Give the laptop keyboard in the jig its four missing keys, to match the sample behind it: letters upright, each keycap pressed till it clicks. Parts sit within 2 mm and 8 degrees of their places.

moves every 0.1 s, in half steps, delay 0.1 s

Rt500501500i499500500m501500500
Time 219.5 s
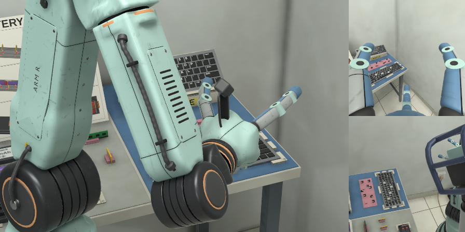C530 R525617447541508591581543460142t500418647i571541647m429541647e465545433

R503504511496496498500t500512500i490494500m510494500
R507512526490492497500
R512526556481482493500t500510499i491495499m509495499
R516540587472472488500t500507499i491495499m509495499
R509550613466460482500t500506500i490494500m510495500
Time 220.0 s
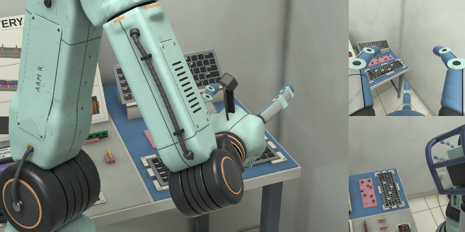C530 R527621456532516593586536464121t500431647i559534647m441534647e465545435

R497554631464452479500t500505500i490494500m510494500
R482552630465448477500t500506500i489494500m511494500
R468550626467444476500t500507500i490494500m510494500
R458548611470442475500t500508500i490494500m510494500
R452546601472442476500t500509500i490494500m510494500
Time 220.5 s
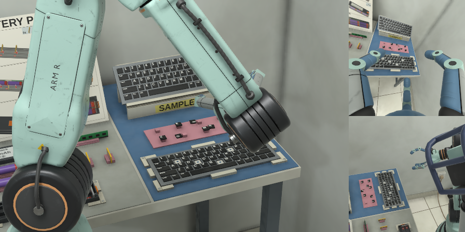C530 R522636490493543590599510503089t500442646i543525647m457525647e467546443

R448544588474442477500t500509500i490494500m510494500
R445544580476440476500t500509500i490494500m510494500
R447542572479442475500t500511500i490494500m510494500
R452540563479444475500t500512500i489494500m511494500
R454540557480442474500t500512500i489494500m511494500
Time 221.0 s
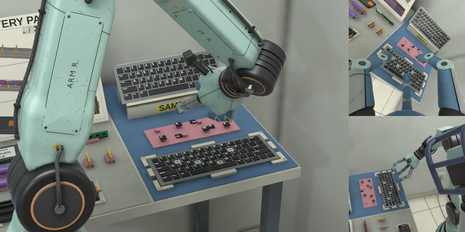C530 R507649512462567564583496555056t500457647i528516647m472516647e469549451

R461538549483446473500t500512500i489494500m511494500
R467536546484448474500t500512500i495497500m505497500
R472534544487448473500t500512500i495497500m505497500
R480532543488450471500t500509500i499499500m501499500
R485530542488454471500t500505498i490494496m510494496
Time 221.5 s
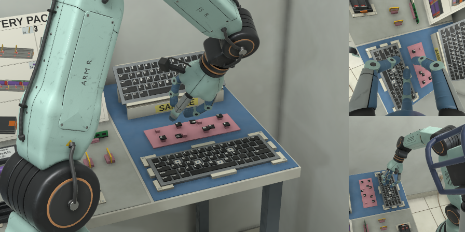C530 R498660524457585529543491590026t500477647i517510647m483510647e471553461

R488528541490458472500t500504500i499499500m501499500
R492526541493460474500t500506498i493496497m507496497
R495524540495464475500t500511496i487493493m512493493
R498522539495468475500t500501500i499500500m501500500
R498522538496470478500t500497502i507504503m493504503
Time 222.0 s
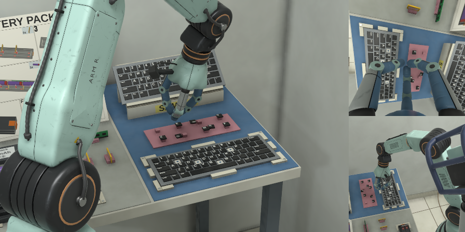C530 R496667535473596508503493600002t500488643i506503642m493504642e471557471

R501520537497472480500t500495503m492505504
R502520535497476480500
R501522532499480481500
R500522530499482484500
R500522525500484487500
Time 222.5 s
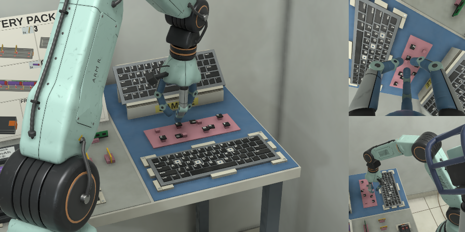C530 R497674546492600500477498597018t500482647i515508646m485508646e469563481

R501524521501488489500
R500526513500490491500
R500524509
R499522506499496497500
R501518503
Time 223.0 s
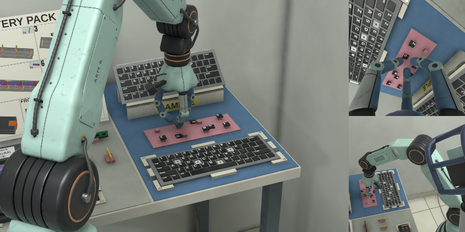C530 R497680549498600499469500595018t500482647i515508646m485508646e469566485

R500516500
R499512497
R498508499
R500506500
hold
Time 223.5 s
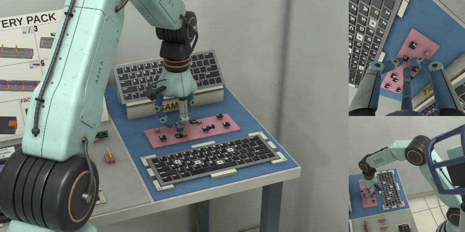C530 R497684549499600499468501595018t500482647i515508646m485508646e470568487

R500502500
hold
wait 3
R502510501501500498500
R503518499502500496500
R503522499
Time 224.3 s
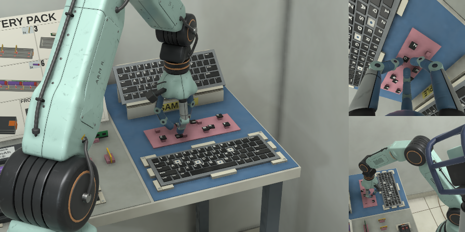C530 R497685549500600499468500595018t500482647i515508646m485509646e470568487

R502518501503498499500
R502514501
R500510500
R500506500
R500504500
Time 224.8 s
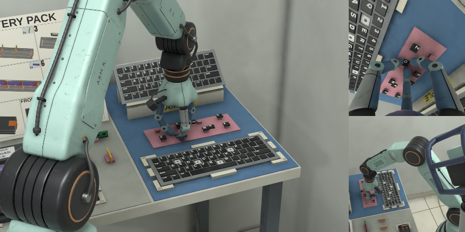C530 R497689549500600501468499595018t500483646i515508646m485508646e470570489

hold
R500504500
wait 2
Rt500504500i497498500m504498500
hold
Rt500504500i496498500m504498500
Rt500504500i496498500m504498500
Rt500501499i499500499m501499499
Rt500503498i495497497m505497497
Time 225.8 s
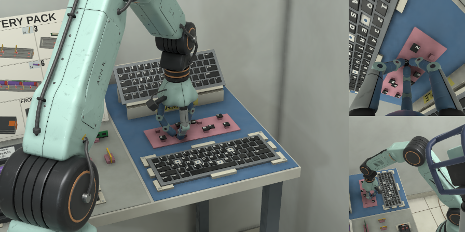C530 R497689549501600501468499595011t500487647i512507647m489507647e470570489

Rt500504497i494497496m507496496
hold
R500500500t500504498i494497497
R500496500t500503499i493497497m507497497
R498488499t500503499i492497496m507496496
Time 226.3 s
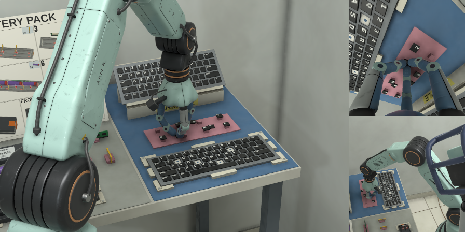C530 R497689550500600501468499595006t500490644i511505645m490505645e470570489

R499480497
R500480500
R502484501
R500490500
hold
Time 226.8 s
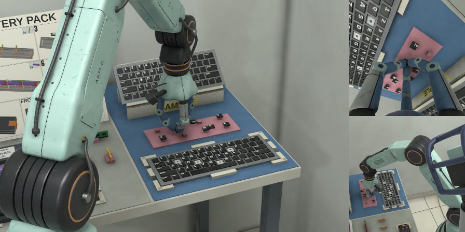C530 R497685549500600501468499595006t500490645i511505645m490504645e470568487

hold
hold
R509494496500510500500
R521488491500522500500
R532488483500544500500
R540490480500564500500
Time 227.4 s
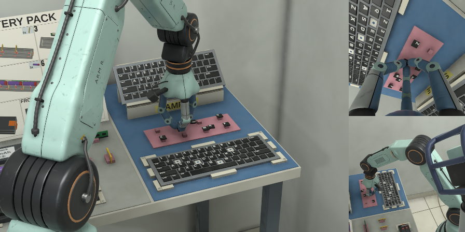C530 R499683548500600501475499597006t500490645i511505645m490504645e470567486

R546492477500574500500
R547494475500578500500
R547498475500576500500
R547500475498574499500
R547500475498574499500
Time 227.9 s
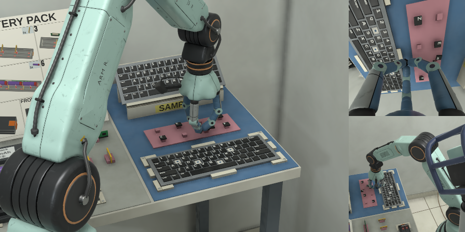C530 R511681542500600501542499591006t500490645i511505645m490504645e474566482

R549502476500576500500
R550506474501574498500
R547510475501568498500
R538516479500546500500
R528520485500526500500
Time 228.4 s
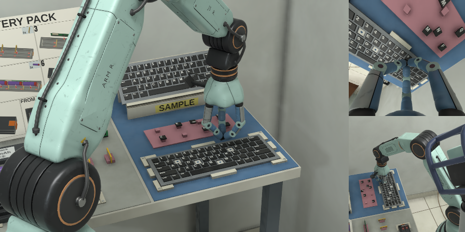C530 R525683535501600500590499543006t500490645i511505645m490504645e480567481

R515518492
R504512497
R500506500500500500500
hold
hold
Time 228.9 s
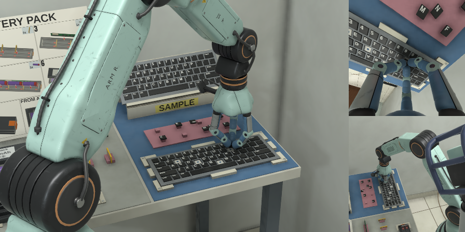C530 R528687532501600500595499532006t500490645i511505645m490504645e483569482

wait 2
R500504500t500503499i494498497m506498497
R500508500t500502500i495498498m505498498
R500508500t500501500i495499498m504499498
R500506500i496499498
R500504500
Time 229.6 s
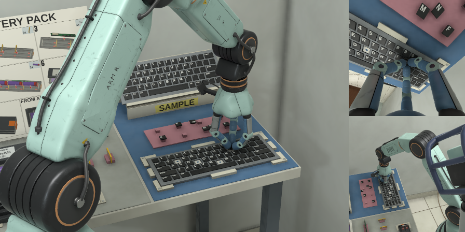C530 R529688533501600500595499532006t500490645i511505645m490505645e483570482

Ri497499499
Rm503499499
Rt500500499
Ri497500499
hold
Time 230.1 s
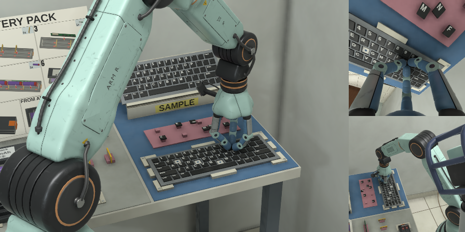C530 R528688532501600500595499532006t500490645i511505645m490505645e483570482

Rm502500499
Rt500499501i499500500m500501500
Rt500495501i503502500m497503500
Rt500494502i505503501m494504501
Rt500495501i505503501
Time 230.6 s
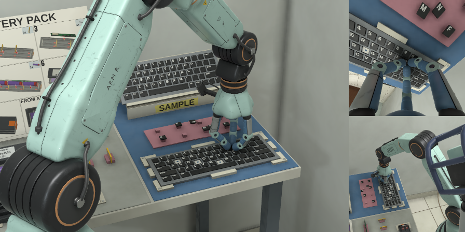C530 R529688533501600500595499532008t500488645i510506645m490505645e483570482

Rt500496501
hold
R500494500t500497501
R500488500
R500484500t500500501
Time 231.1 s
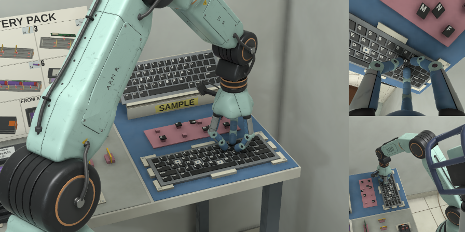C530 R528688533501600500595499532019t500482646i515508646m485509646e483570482

R500486500t500501500
hold
hold
hold
R505500503502500492500
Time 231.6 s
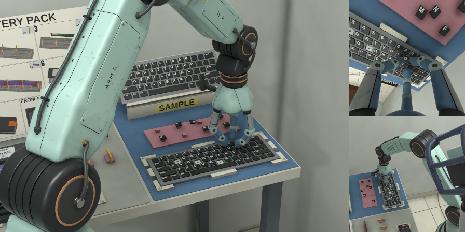C530 R529685533501600500595499532019t500482647i515508646m485509646e483569481

R512502504504500484500
R513504505505500482500
R513506505506500485500
R508508502503500490500
R502512501
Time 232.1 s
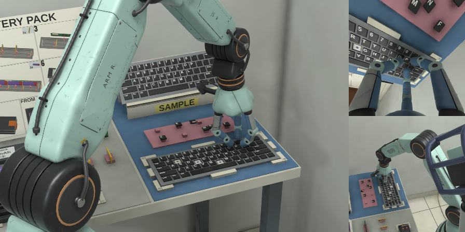C530 R532686534513599504594486532019t500482647i515508646m485509646e481567481

R499512502
R500508500
R502510501
R502512501
Rt500498501
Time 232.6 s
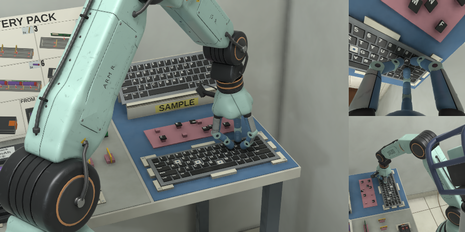C530 R532688534514599504594486532018t500484646i515508646m485509646e481568481

Rt500497502
hold
Rt500496502
R502506501
R501496503
R498482508500502500500t500495503
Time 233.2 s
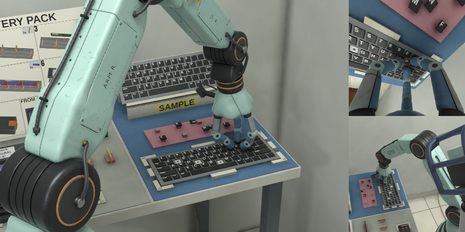C530 R532687534514599504594486532019t500483646i515508646m485509646e481568481

R487466529500506504500t500497501
R474460550500510509500t500501499
R467470564498514512500
R465482572496516512500t500502499
R465494572496516512500
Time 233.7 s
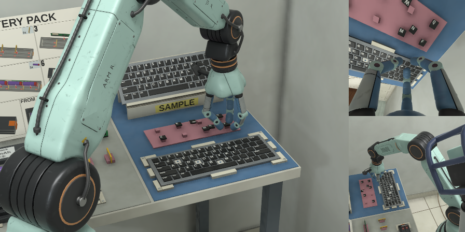C530 R526680546507600502597493523020t500481647i515508646m485509646e479569484

R467504564497514510500
R476516546498508508500
R484522530
R493520514
R498512504
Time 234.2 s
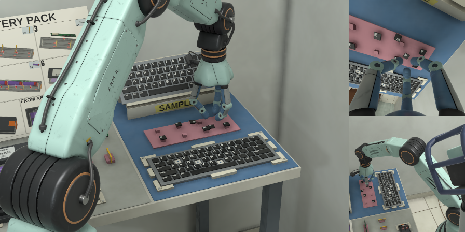C530 R519683559501600499599500515019t500482646i515508646m485509646e480578493

hold
hold
R500500500
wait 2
R500510500
R498520499502502501500
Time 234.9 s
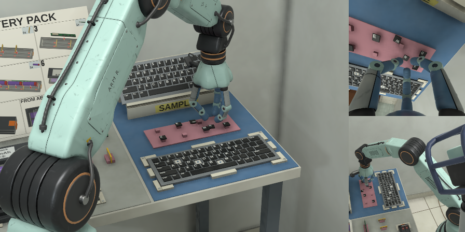C530 R519684559501600500599500515019t500482646i515508646m485509646e480579494

R498522499
R500518500
R500514500
R500512500
R500508500
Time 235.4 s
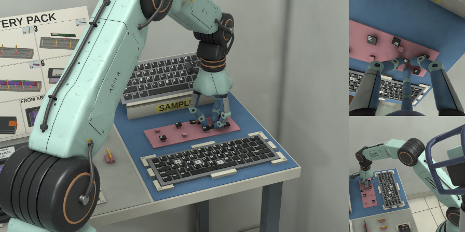C530 R519689559500600500599500514019t500482646i515508646m485509646e481581495

R500504500
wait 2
Rt500504500i496498500m504498500
hold
Rt500504500i496498500m504498500
Rt500504500i496498500m504498500
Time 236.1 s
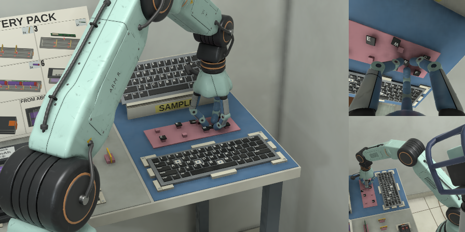C530 R519689559500600500599500514014t500485646i513507646m487507646e481581495

Rt500505500i500501500m499500500
Rt500502499i496498498m504498498
Rt500504497i493496496m507496496
hold
R500500500t500504498i493496497m507496497
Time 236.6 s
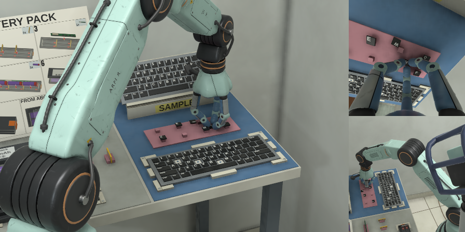C530 R519689559500600500599500514008t500489646i511506646m489506646e481581495

R500494500t500503499i492496496m508496496
R500486500t500504499i491496496m509496496
R500480500
R500480500
R500486500
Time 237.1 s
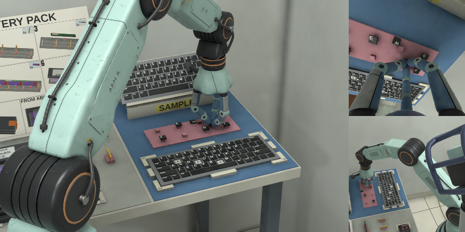C530 R519687559500600500599500514005t500490645i510504646m490504646e480580494

R500490500
hold
hold
hold
R500494487500498500500
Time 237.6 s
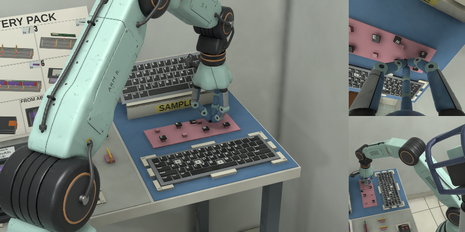C530 R519684559500600500599500514005t500490646i510504646m490504646e480579493

R501486469500496500500
R504486441500492500500
R508490416500488500500
R509492405500486500500
R508496403500486500500
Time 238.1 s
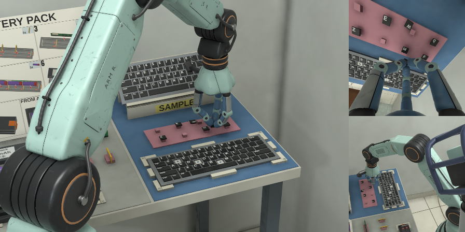C530 R520682544500600501598499522005t500490646i510504646m490504646e478568483

R506504406498488499500
R505510412498488499500
R506516437
R503522459497496501500
R501518480
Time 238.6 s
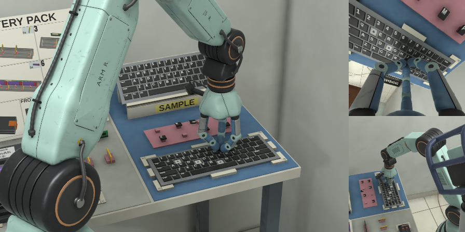C530 R521684523501600501595499531005t500490646i510504646m490504646e477562475

R501512494
R501506498
hold
hold
hold
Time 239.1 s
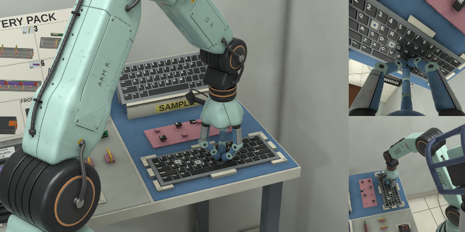C530 R521687520501600500595500532005t500490646i510504646m490504646e478562475

hold
R500504500t500503498i492497496m508497496
R502508501i494498497m506498497
R502508501t500502499
R500506500t500501499i495499497m505499497
R500504500i495499498m505499498
Ri496499498
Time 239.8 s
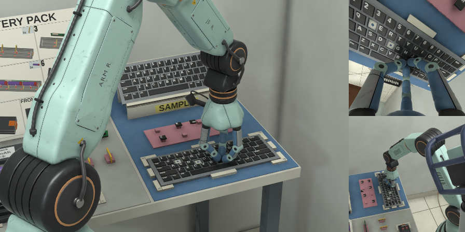C530 R521688520500600500595500532005t500490645i510504646m490504646e479563476

R500502500t500501500m504499498
hold
hold
Rt500500499i497500499m503500499
Rt500497501i500502500m500502500
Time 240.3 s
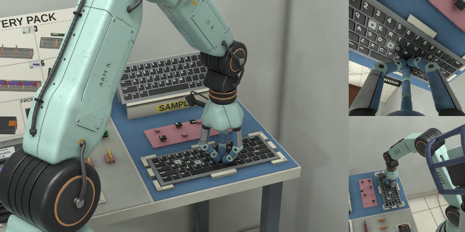C530 R521688520501600500595499532005t500490645i510504646m490504646e479563476

Rt500494501i504504500m496504500
Rt500493502i505504501m495504501
Rt500494501i506504501m494504501
Rt500494501i505503501
R500498500t500495501i504503501m497502501
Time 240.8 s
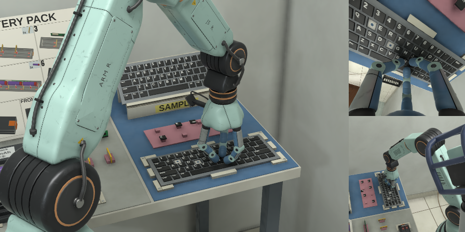C530 R521688520501600500595499532016t500484646i514508646m486508646e479563476

R500490500
R500484500t500499501i501501501
R500484500t500501500i499499500m501500500
R500490500t500502500
R500496500
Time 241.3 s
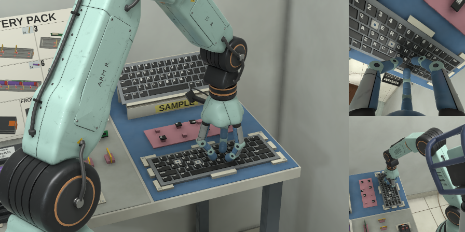C530 R521685520501600500595499532022t500481647i517510647m484509647e478562475

hold
hold
R505502503502500492500
R512504504506500485500
R512504504507502483500
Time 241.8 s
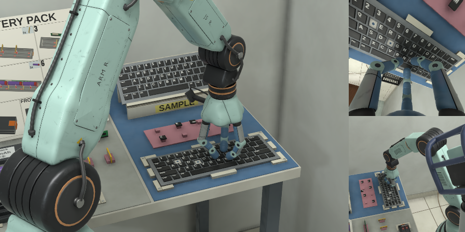C530 R522685521505600501595495532020t500482647i516509647m485509647e477562475

R512504502506502485500
R508508502503500490500
R502512501
R499510502
R500508500
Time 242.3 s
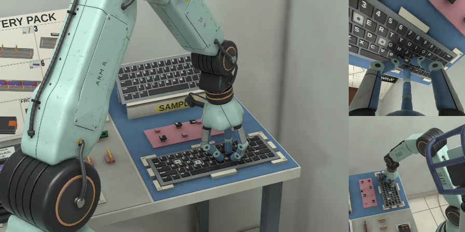C530 R525687521514599504594486531019t500483646i516509647m485509647e476561475

R500510500
R502512501
Rt500498501
Rt500497501
Rt500497502
hold
R502506501t500496502
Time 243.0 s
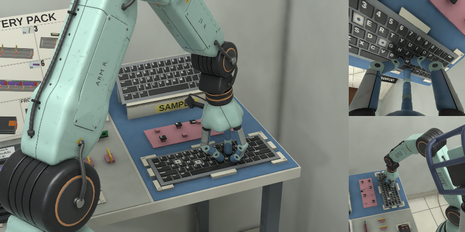C530 R525688521513599504594486531019t500484646i516509647m485509647e477562475

R502492505t500496502
R502476517500500500500t500496502
R504464545498500504500t500499501
R507458573498500508500t500502499
R511468591497502510500
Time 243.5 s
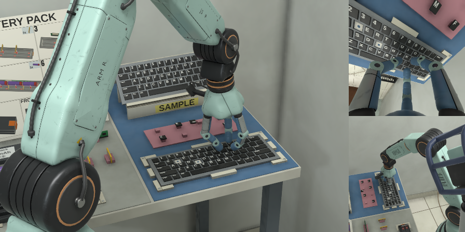C530 R525682528511599503594488531021t500480648i516509647m485509647e476562475

R510478598496502512500
R509488599496500512500
R510498593497500510500
R507510569499500506500
R505520543501500503500
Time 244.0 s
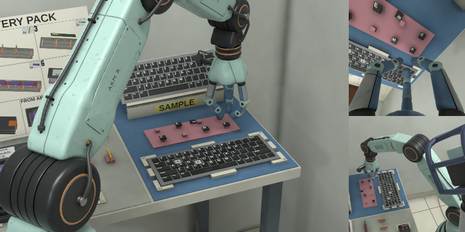C530 R528678554501600499595499530020t500482647i516509647m485509647e482575489

R502518522502500501500
R501512507
hold
hold
hold
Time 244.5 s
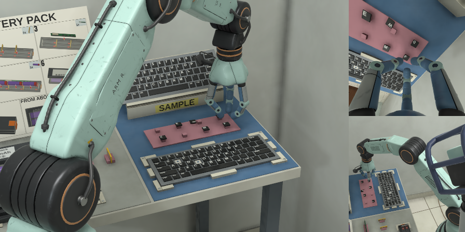C530 R528681558501600500595500530020t500482647i516509647m485509647e484581493

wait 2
R500510500
R500520500
R500522500
R498518499
R498514499502498501500
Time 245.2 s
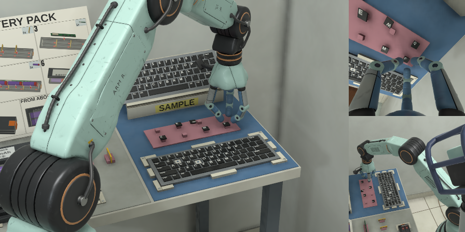C530 R528685558501600500595500530020t500482647i516509647m485509647e485582494

R500510500
R502508501500500500500
R500506500
hold
hold
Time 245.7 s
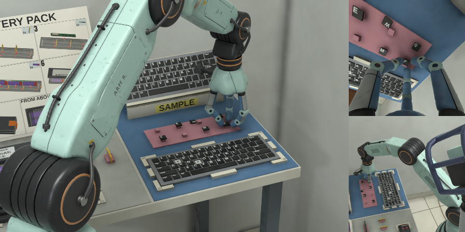C530 R528687558500600500595500531020t500482647i516509647m485509647e485583494

hold
Rt500505500i495498500m504497500
hold
Rt500505500i495497500m504497500
hold
Rt500503498i496497497m505498497
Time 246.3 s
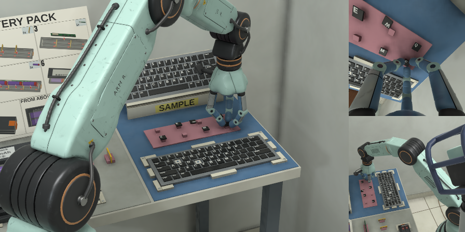C530 R528687558500600500595500531012t500487647i512507647m487507647e485583494

Rt500505497i493496495m508496495
R500500500m507496496
R500496500t500505498i493497497m507496497
R500490500i493497497m507497497
R500482500t500505498i492496496m508496496
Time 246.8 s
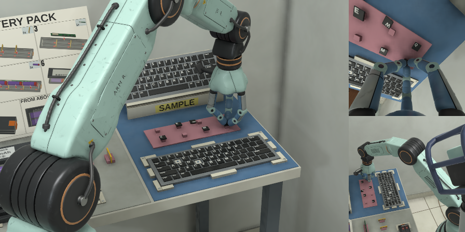C530 R528686558500600500595500531005t500490645i510505645m490505646e485583494

R500478500
R500482500
R500488500
R500494500
hold
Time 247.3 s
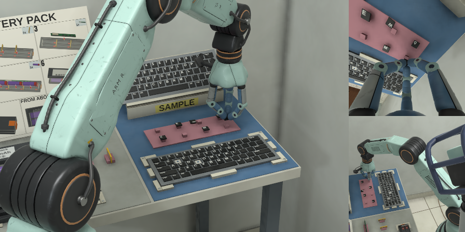C530 R528682558500600500595499531005t500490645i510505645m490505646e484581493

hold
R493494487
R484488469
R470488441
R458494420500502500500
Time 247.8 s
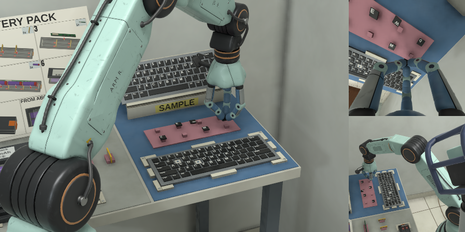C530 R525681551500600501595499531005t500490645i510505645m490505646e481574488

R452498410
R451504407
R452510410
R458514417
R467520438497502501500
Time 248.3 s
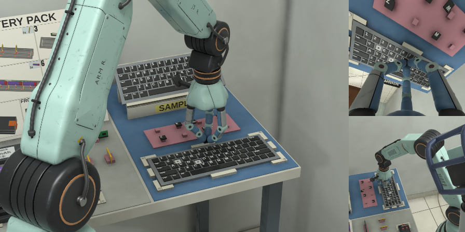C530 R513682529501600501595499530005t500490645i510505645m490505646e474562477

R478524459
R491520479
R497512492
R500506500
hold
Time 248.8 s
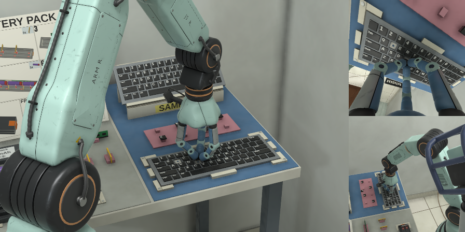C530 R509686521500600500596500530005t500490645i510505645m490505646e472559474

hold
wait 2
R502504501t500504498i493497497m507497497
R502508501500498500500t500503499i495498498m505498498
R501508503t500502499
R499506502t500501499i496499498m504499498
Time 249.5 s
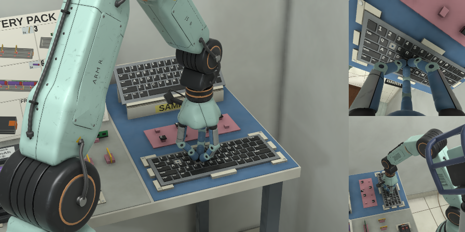C530 R509687521500600500595500530005t500490645i510505646m490505646e473560475

R500504500i497499498m503499498
Ri497499499
Rt500501500i498499499
hold
Ri498500499m502500499
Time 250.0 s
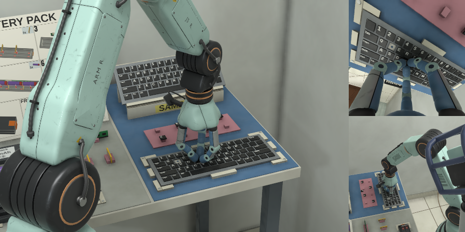C530 R509688521500600500595500530005t500489646i510505646m490505646e473560475

hold
hold
Rt500499500i500501500m501501500
Rt500495501i503503501m497503501
Rt500493501i505504501m495504501
Rt500494501i506504501m494503501
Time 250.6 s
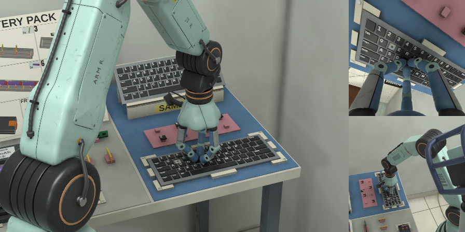C530 R509688521500600500595500530007t500488646i510505646m490506646e473560475

Rt500495501i506503501m495503501
Rt500495501m496502501
R500494500i503502501m497502501
R500488500
R500484500t500501500i500500501m501500500
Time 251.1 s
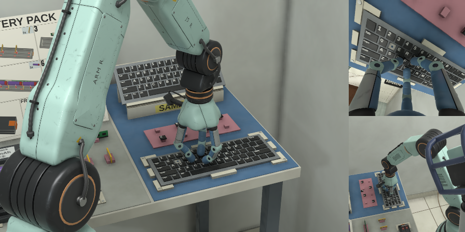C530 R509688521500600500595500530022t500481647i516509647m484509647e473560475

R500486500i499499500
hold
Rt500501500i499499499
hold
hold
R504502502504500493500
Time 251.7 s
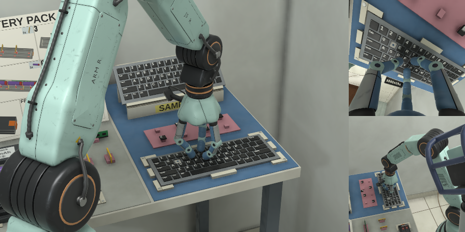C530 R509685521500600500595500530020t500482647i516509646m485509647e472559474

R510504503506500485500
R512504502505500482500
R512506502504500484500
R508508502503500490500
R502510501
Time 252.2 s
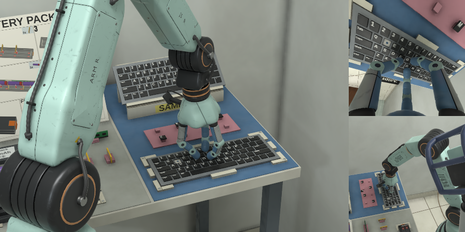C530 R512686522512599504594488530019t500482647i515509646m485509647e470558473

R499508502500494500500
R499504502500490500500
R499506502
R499508502
R502510501500498500500t500498501
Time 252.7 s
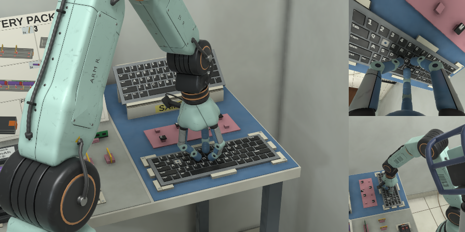C530 R512687522513599505593486534018t500484646i515509646m485509647e471559474

R502510501
R502510501t500496502
hold
hold
R503494508t500495503
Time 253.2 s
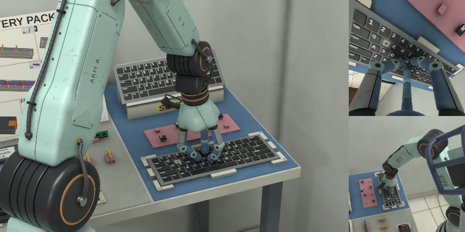C530 R511688522513599505593487535018t500485645i515509646m485509647e471559474

R501478516500494500500t500494503
R497470537496470500500t500497501
R494468555492446503500t500501499
R493476566491434504500t500503499
R493484571491430504500
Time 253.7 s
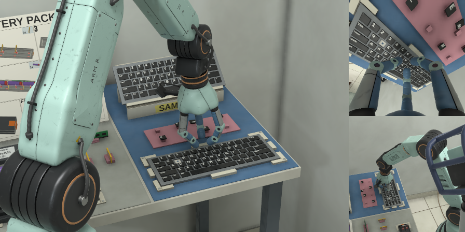C530 R511682532510599504579490560021t500480647i515509646m485509647e470559475

R493488571493428505500
R493492571495430506500
R492494572495428506500
R492498572495428504500
R493504571497432505500
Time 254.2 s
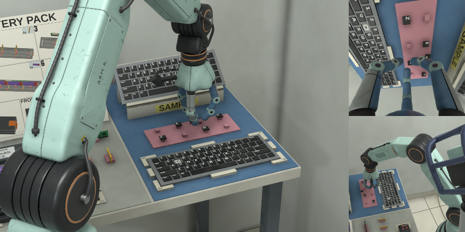C530 R508679552504600501523498597019t500482647i515509646m485509647e472567485

R493508566497440505500
R495514554498458504500
R496520538501478503500
R497518519502492501500
R499512506
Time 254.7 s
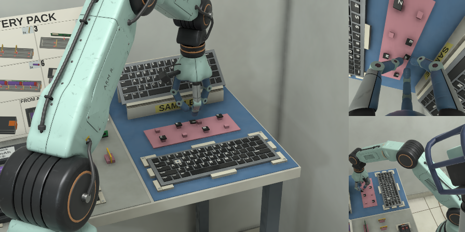C530 R507682566500600500483500599019t500482647i515509646m485509647e475578496

R499506502
R500502500
hold
hold
hold
R500510500
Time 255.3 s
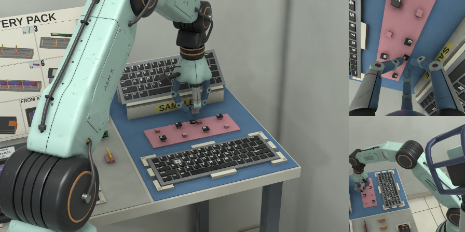C530 R507684566500600500483500599019t500482647i515509646m485509647e475579496

R499520497
R499524497
R500520500501500498500
R500516500
R498512499
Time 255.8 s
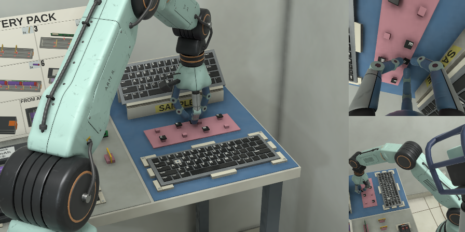C530 R507689566501600500483500599019t500482647i515509646m485509647e475581498

R500508500
R500506500
hold
Rm500499500
hold
Rt500499500
Rt500505500i496498500m504497500
hold
Rm504498500
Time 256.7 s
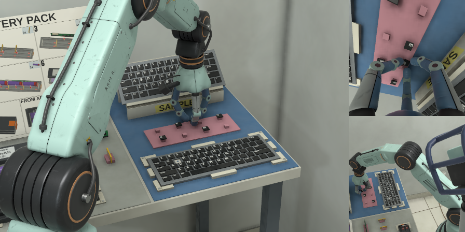C530 R507689566501600500483500599015t500485647i514508646m486508647e475581498

Rt500505500i496498500m504498500
Rt500503500i500501500m501500500
Rt500503499i496498498m504498498
R500504500t500504497i493496496m507496496
R500500500
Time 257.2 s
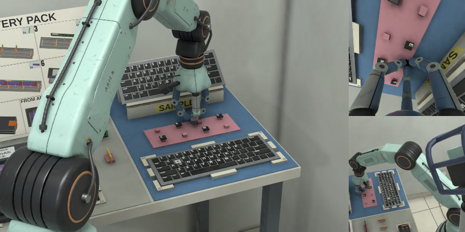C530 R507689566501600500483500599009t500489647i512507646m489507647e475581498

R500492500t500505498i493496497m508496497
R500484500t500504499i492496496m509496496
R500480500t500505498i491496496m509496495
R500482500
R500488500i491496495
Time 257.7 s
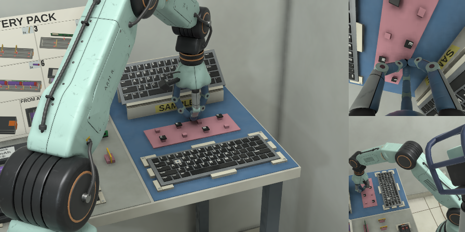C530 R507686566501600500483500599005t500491646i511505646m490505646e475580497

R500492500
hold
R500500500
hold
R501500498500502500500
R498494490500510500500
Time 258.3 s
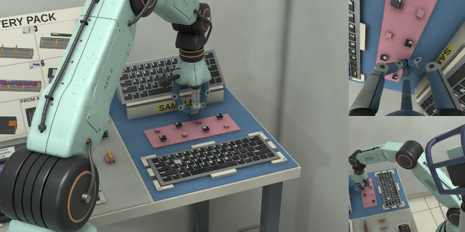C530 R507685566501600500483500599005t500491646i511505646m490505646e475579496

R496490482500522500500
R492490471500548500500
R491492466500570500500
R492494464500580500500
R493496462500582500500
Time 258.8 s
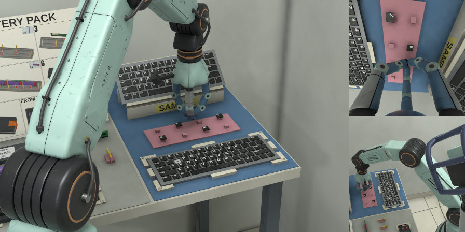C530 R505683560501600501518499598005t500491646i511505646m490505646e473574492

R493498462499582502500
R491498461499582502500
R491498461500584500500
R493498462500582500500
R493498462500584500500
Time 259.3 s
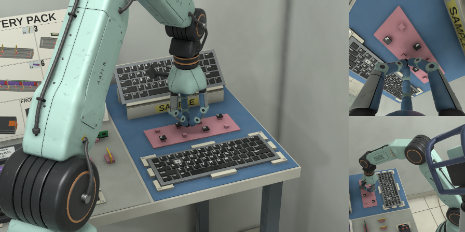C530 R503682549501600500582499557005t500491646i511505646m490505646e471568486

R491500461500584500500
R489500460500584500500
R491500461500584500500
R491500461500584500500
R491502461499582502500
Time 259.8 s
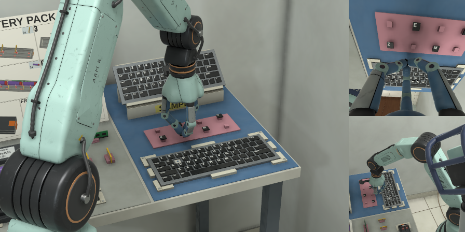C530 R500682539501600501598499480005t500491646i511505646m490505646e469562480

R490504459500584500500
R491502461498578499500
R494500477498548499500
hold
hold
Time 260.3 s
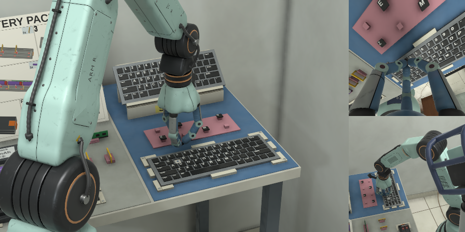C530 R498682529501600500563499422005t500491646i511505646m490505646e467558475

hold
R496504482502532501500
R493510467502562501500
R492516464500554500500
R493518469500530500500
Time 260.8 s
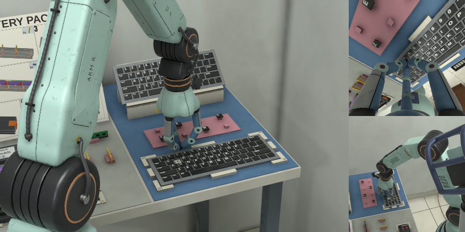C530 R497683526501600501543500410005t500491646i511505646m490505646e467557473

R496516482500514500500
R498512495
hold
R500502500
hold
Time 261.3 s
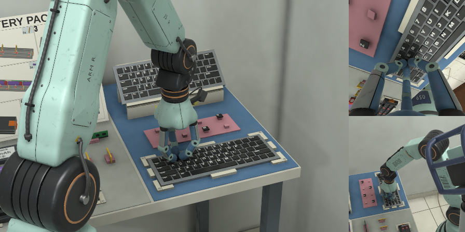C530 R496687522501600500530500405005t500491646i511505646m490505646e467557473

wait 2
R502504501t500504498i493497496m508497496
R504506502t500503499i494498497m506498497
R502506501t500502499i495498498
R500504500t500501499i495499498m505498498
R500504500i496499498m504499498
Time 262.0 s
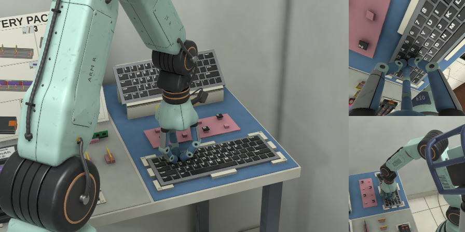C530 R496688522501600500530500405005t500491646i511505646m490505646e468558474

hold
hold
R500500500t500501500
hold
hold
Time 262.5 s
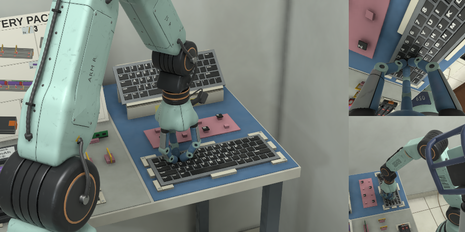C530 R496688522501600500530500405005t500491646i511505646m490505646e468558474

hold
Rt500500499i497500499m503499499
Rt500497500i499501499m500501499
Rt500493500i503503500m497503500
Rt500492501i505504501m495504501
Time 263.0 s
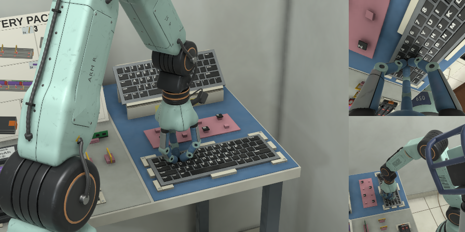C530 R496688522501600500530500405007t500489645i511505646m490505646e468558474

hold
hold
R500498500m497502501
R500492500
R500486500m499501500
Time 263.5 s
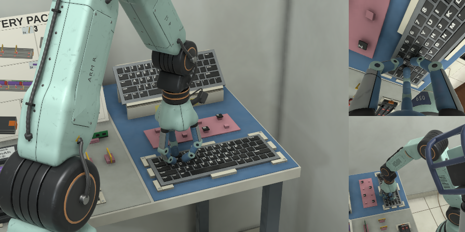C530 R496688522501600500530500405018t500482646i515509646m485508647e468558474

R500486500
R500490500499500502500
R500494500
hold
hold
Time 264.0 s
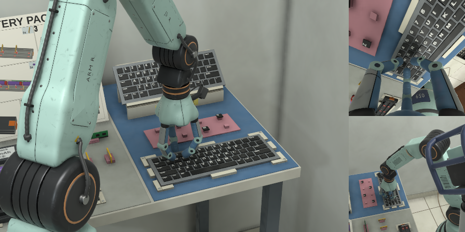C530 R496685522500600500530500405020t500482646i515509647m484509647e467557472

R503502495493500496500
R503504490483500493500
R504506488480500494500
R504506488484500496500
R503508490
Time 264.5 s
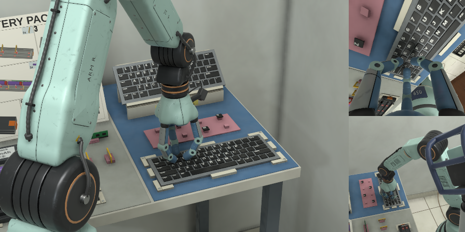C530 R497686520503600491530490405020t500482646i515509647m484509647e467558475

R502510496496498498500
R502508501498494499500
R501504503500490500500
R500506500500492500500
R501508498t500499501
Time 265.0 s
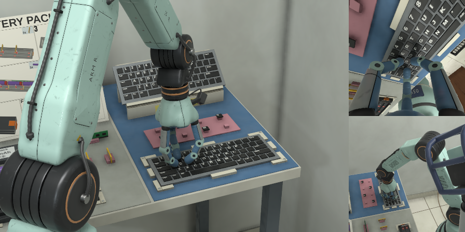C530 R497687519504599487533486407019t500483646i515509647m484509647e468559477

R501510498
R501510498500500500500t500497502
R501510498
Rt500496503
Rt500495503
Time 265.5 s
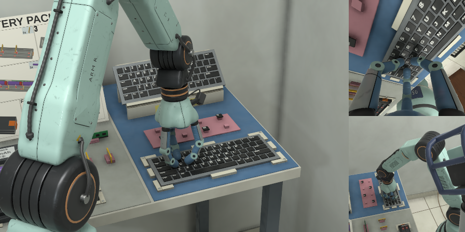C530 R497688519505599488535487407017t500486645i515509647m484509647e468560477

Rt500494503
Rt500493503
R501506498t500486503i505503500m495503500
R501492498t500476503i515509500m485509500
R500472500500500500500t500458501i525514500m476514500
R499444502508500502500t500454497i531518500m469517500
R499422502516500504500t500464497i533519500m467519500
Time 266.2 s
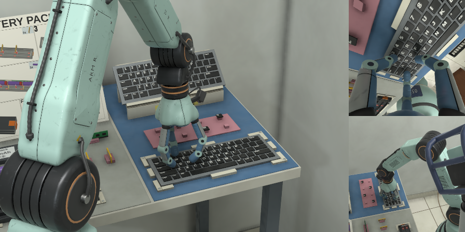C530 R498685519505599488535487407054t500461648i528516647m472517647e467558475

R499424502526500507500t500472499i529517500m470517500
R500434504531500509500t500488502i519511500
R499444506535498511500i512507499m488507499
R497452505537498510500t500497500
R497456505539500511500
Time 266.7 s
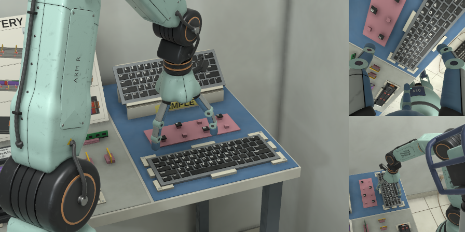C530 R497666520498599512536512407142t500420647i568539647m432539647e460549458

R499460506539500511500t500499499
R499464506537500510500t500501500
R500466504539500511500
R500472504539498511500
R499474506537498510500
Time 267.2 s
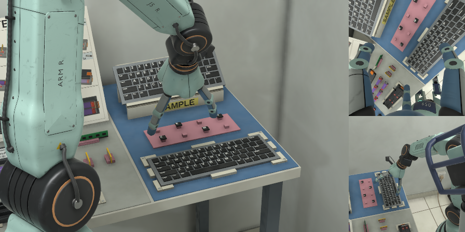C530 R496654523488586550532551420142t500418647i571541647m429541647e454545447

R499478506537500510500
R501484503536500510500
R502490501530500507500
R502494501522500505500
R499498502512500504500
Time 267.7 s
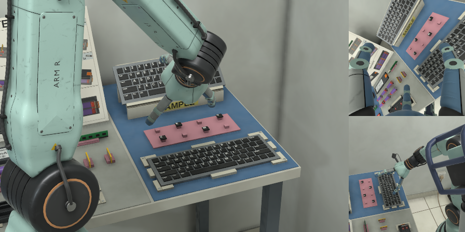C530 R496649524482567572528574439142t500418647i571541647m429541647e455545447

R500500500506500501500
hold
R500500500502500501500
hold
hold
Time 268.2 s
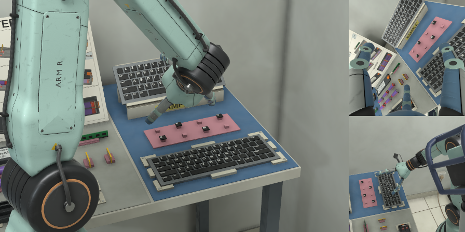C530 R496649524481561577527578444142t500418647i571541647m429541647e457546448

hold
hold
hold
hold
hold
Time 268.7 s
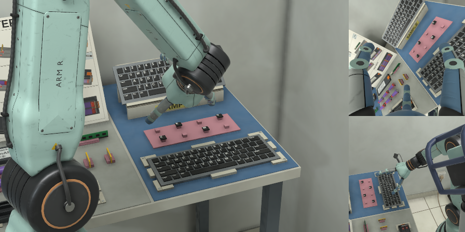C530 R496649524481561577527578444142t500418647i571541647m429541647e457546448

hold
hold
hold
hold
hold
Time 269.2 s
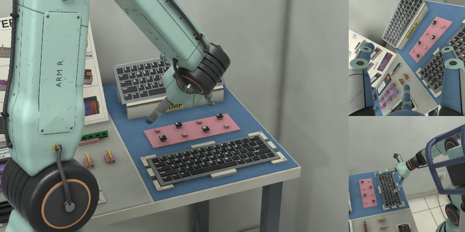C530 R496649524481561577527578444142t500418647i571541647m429541647e457546448

done
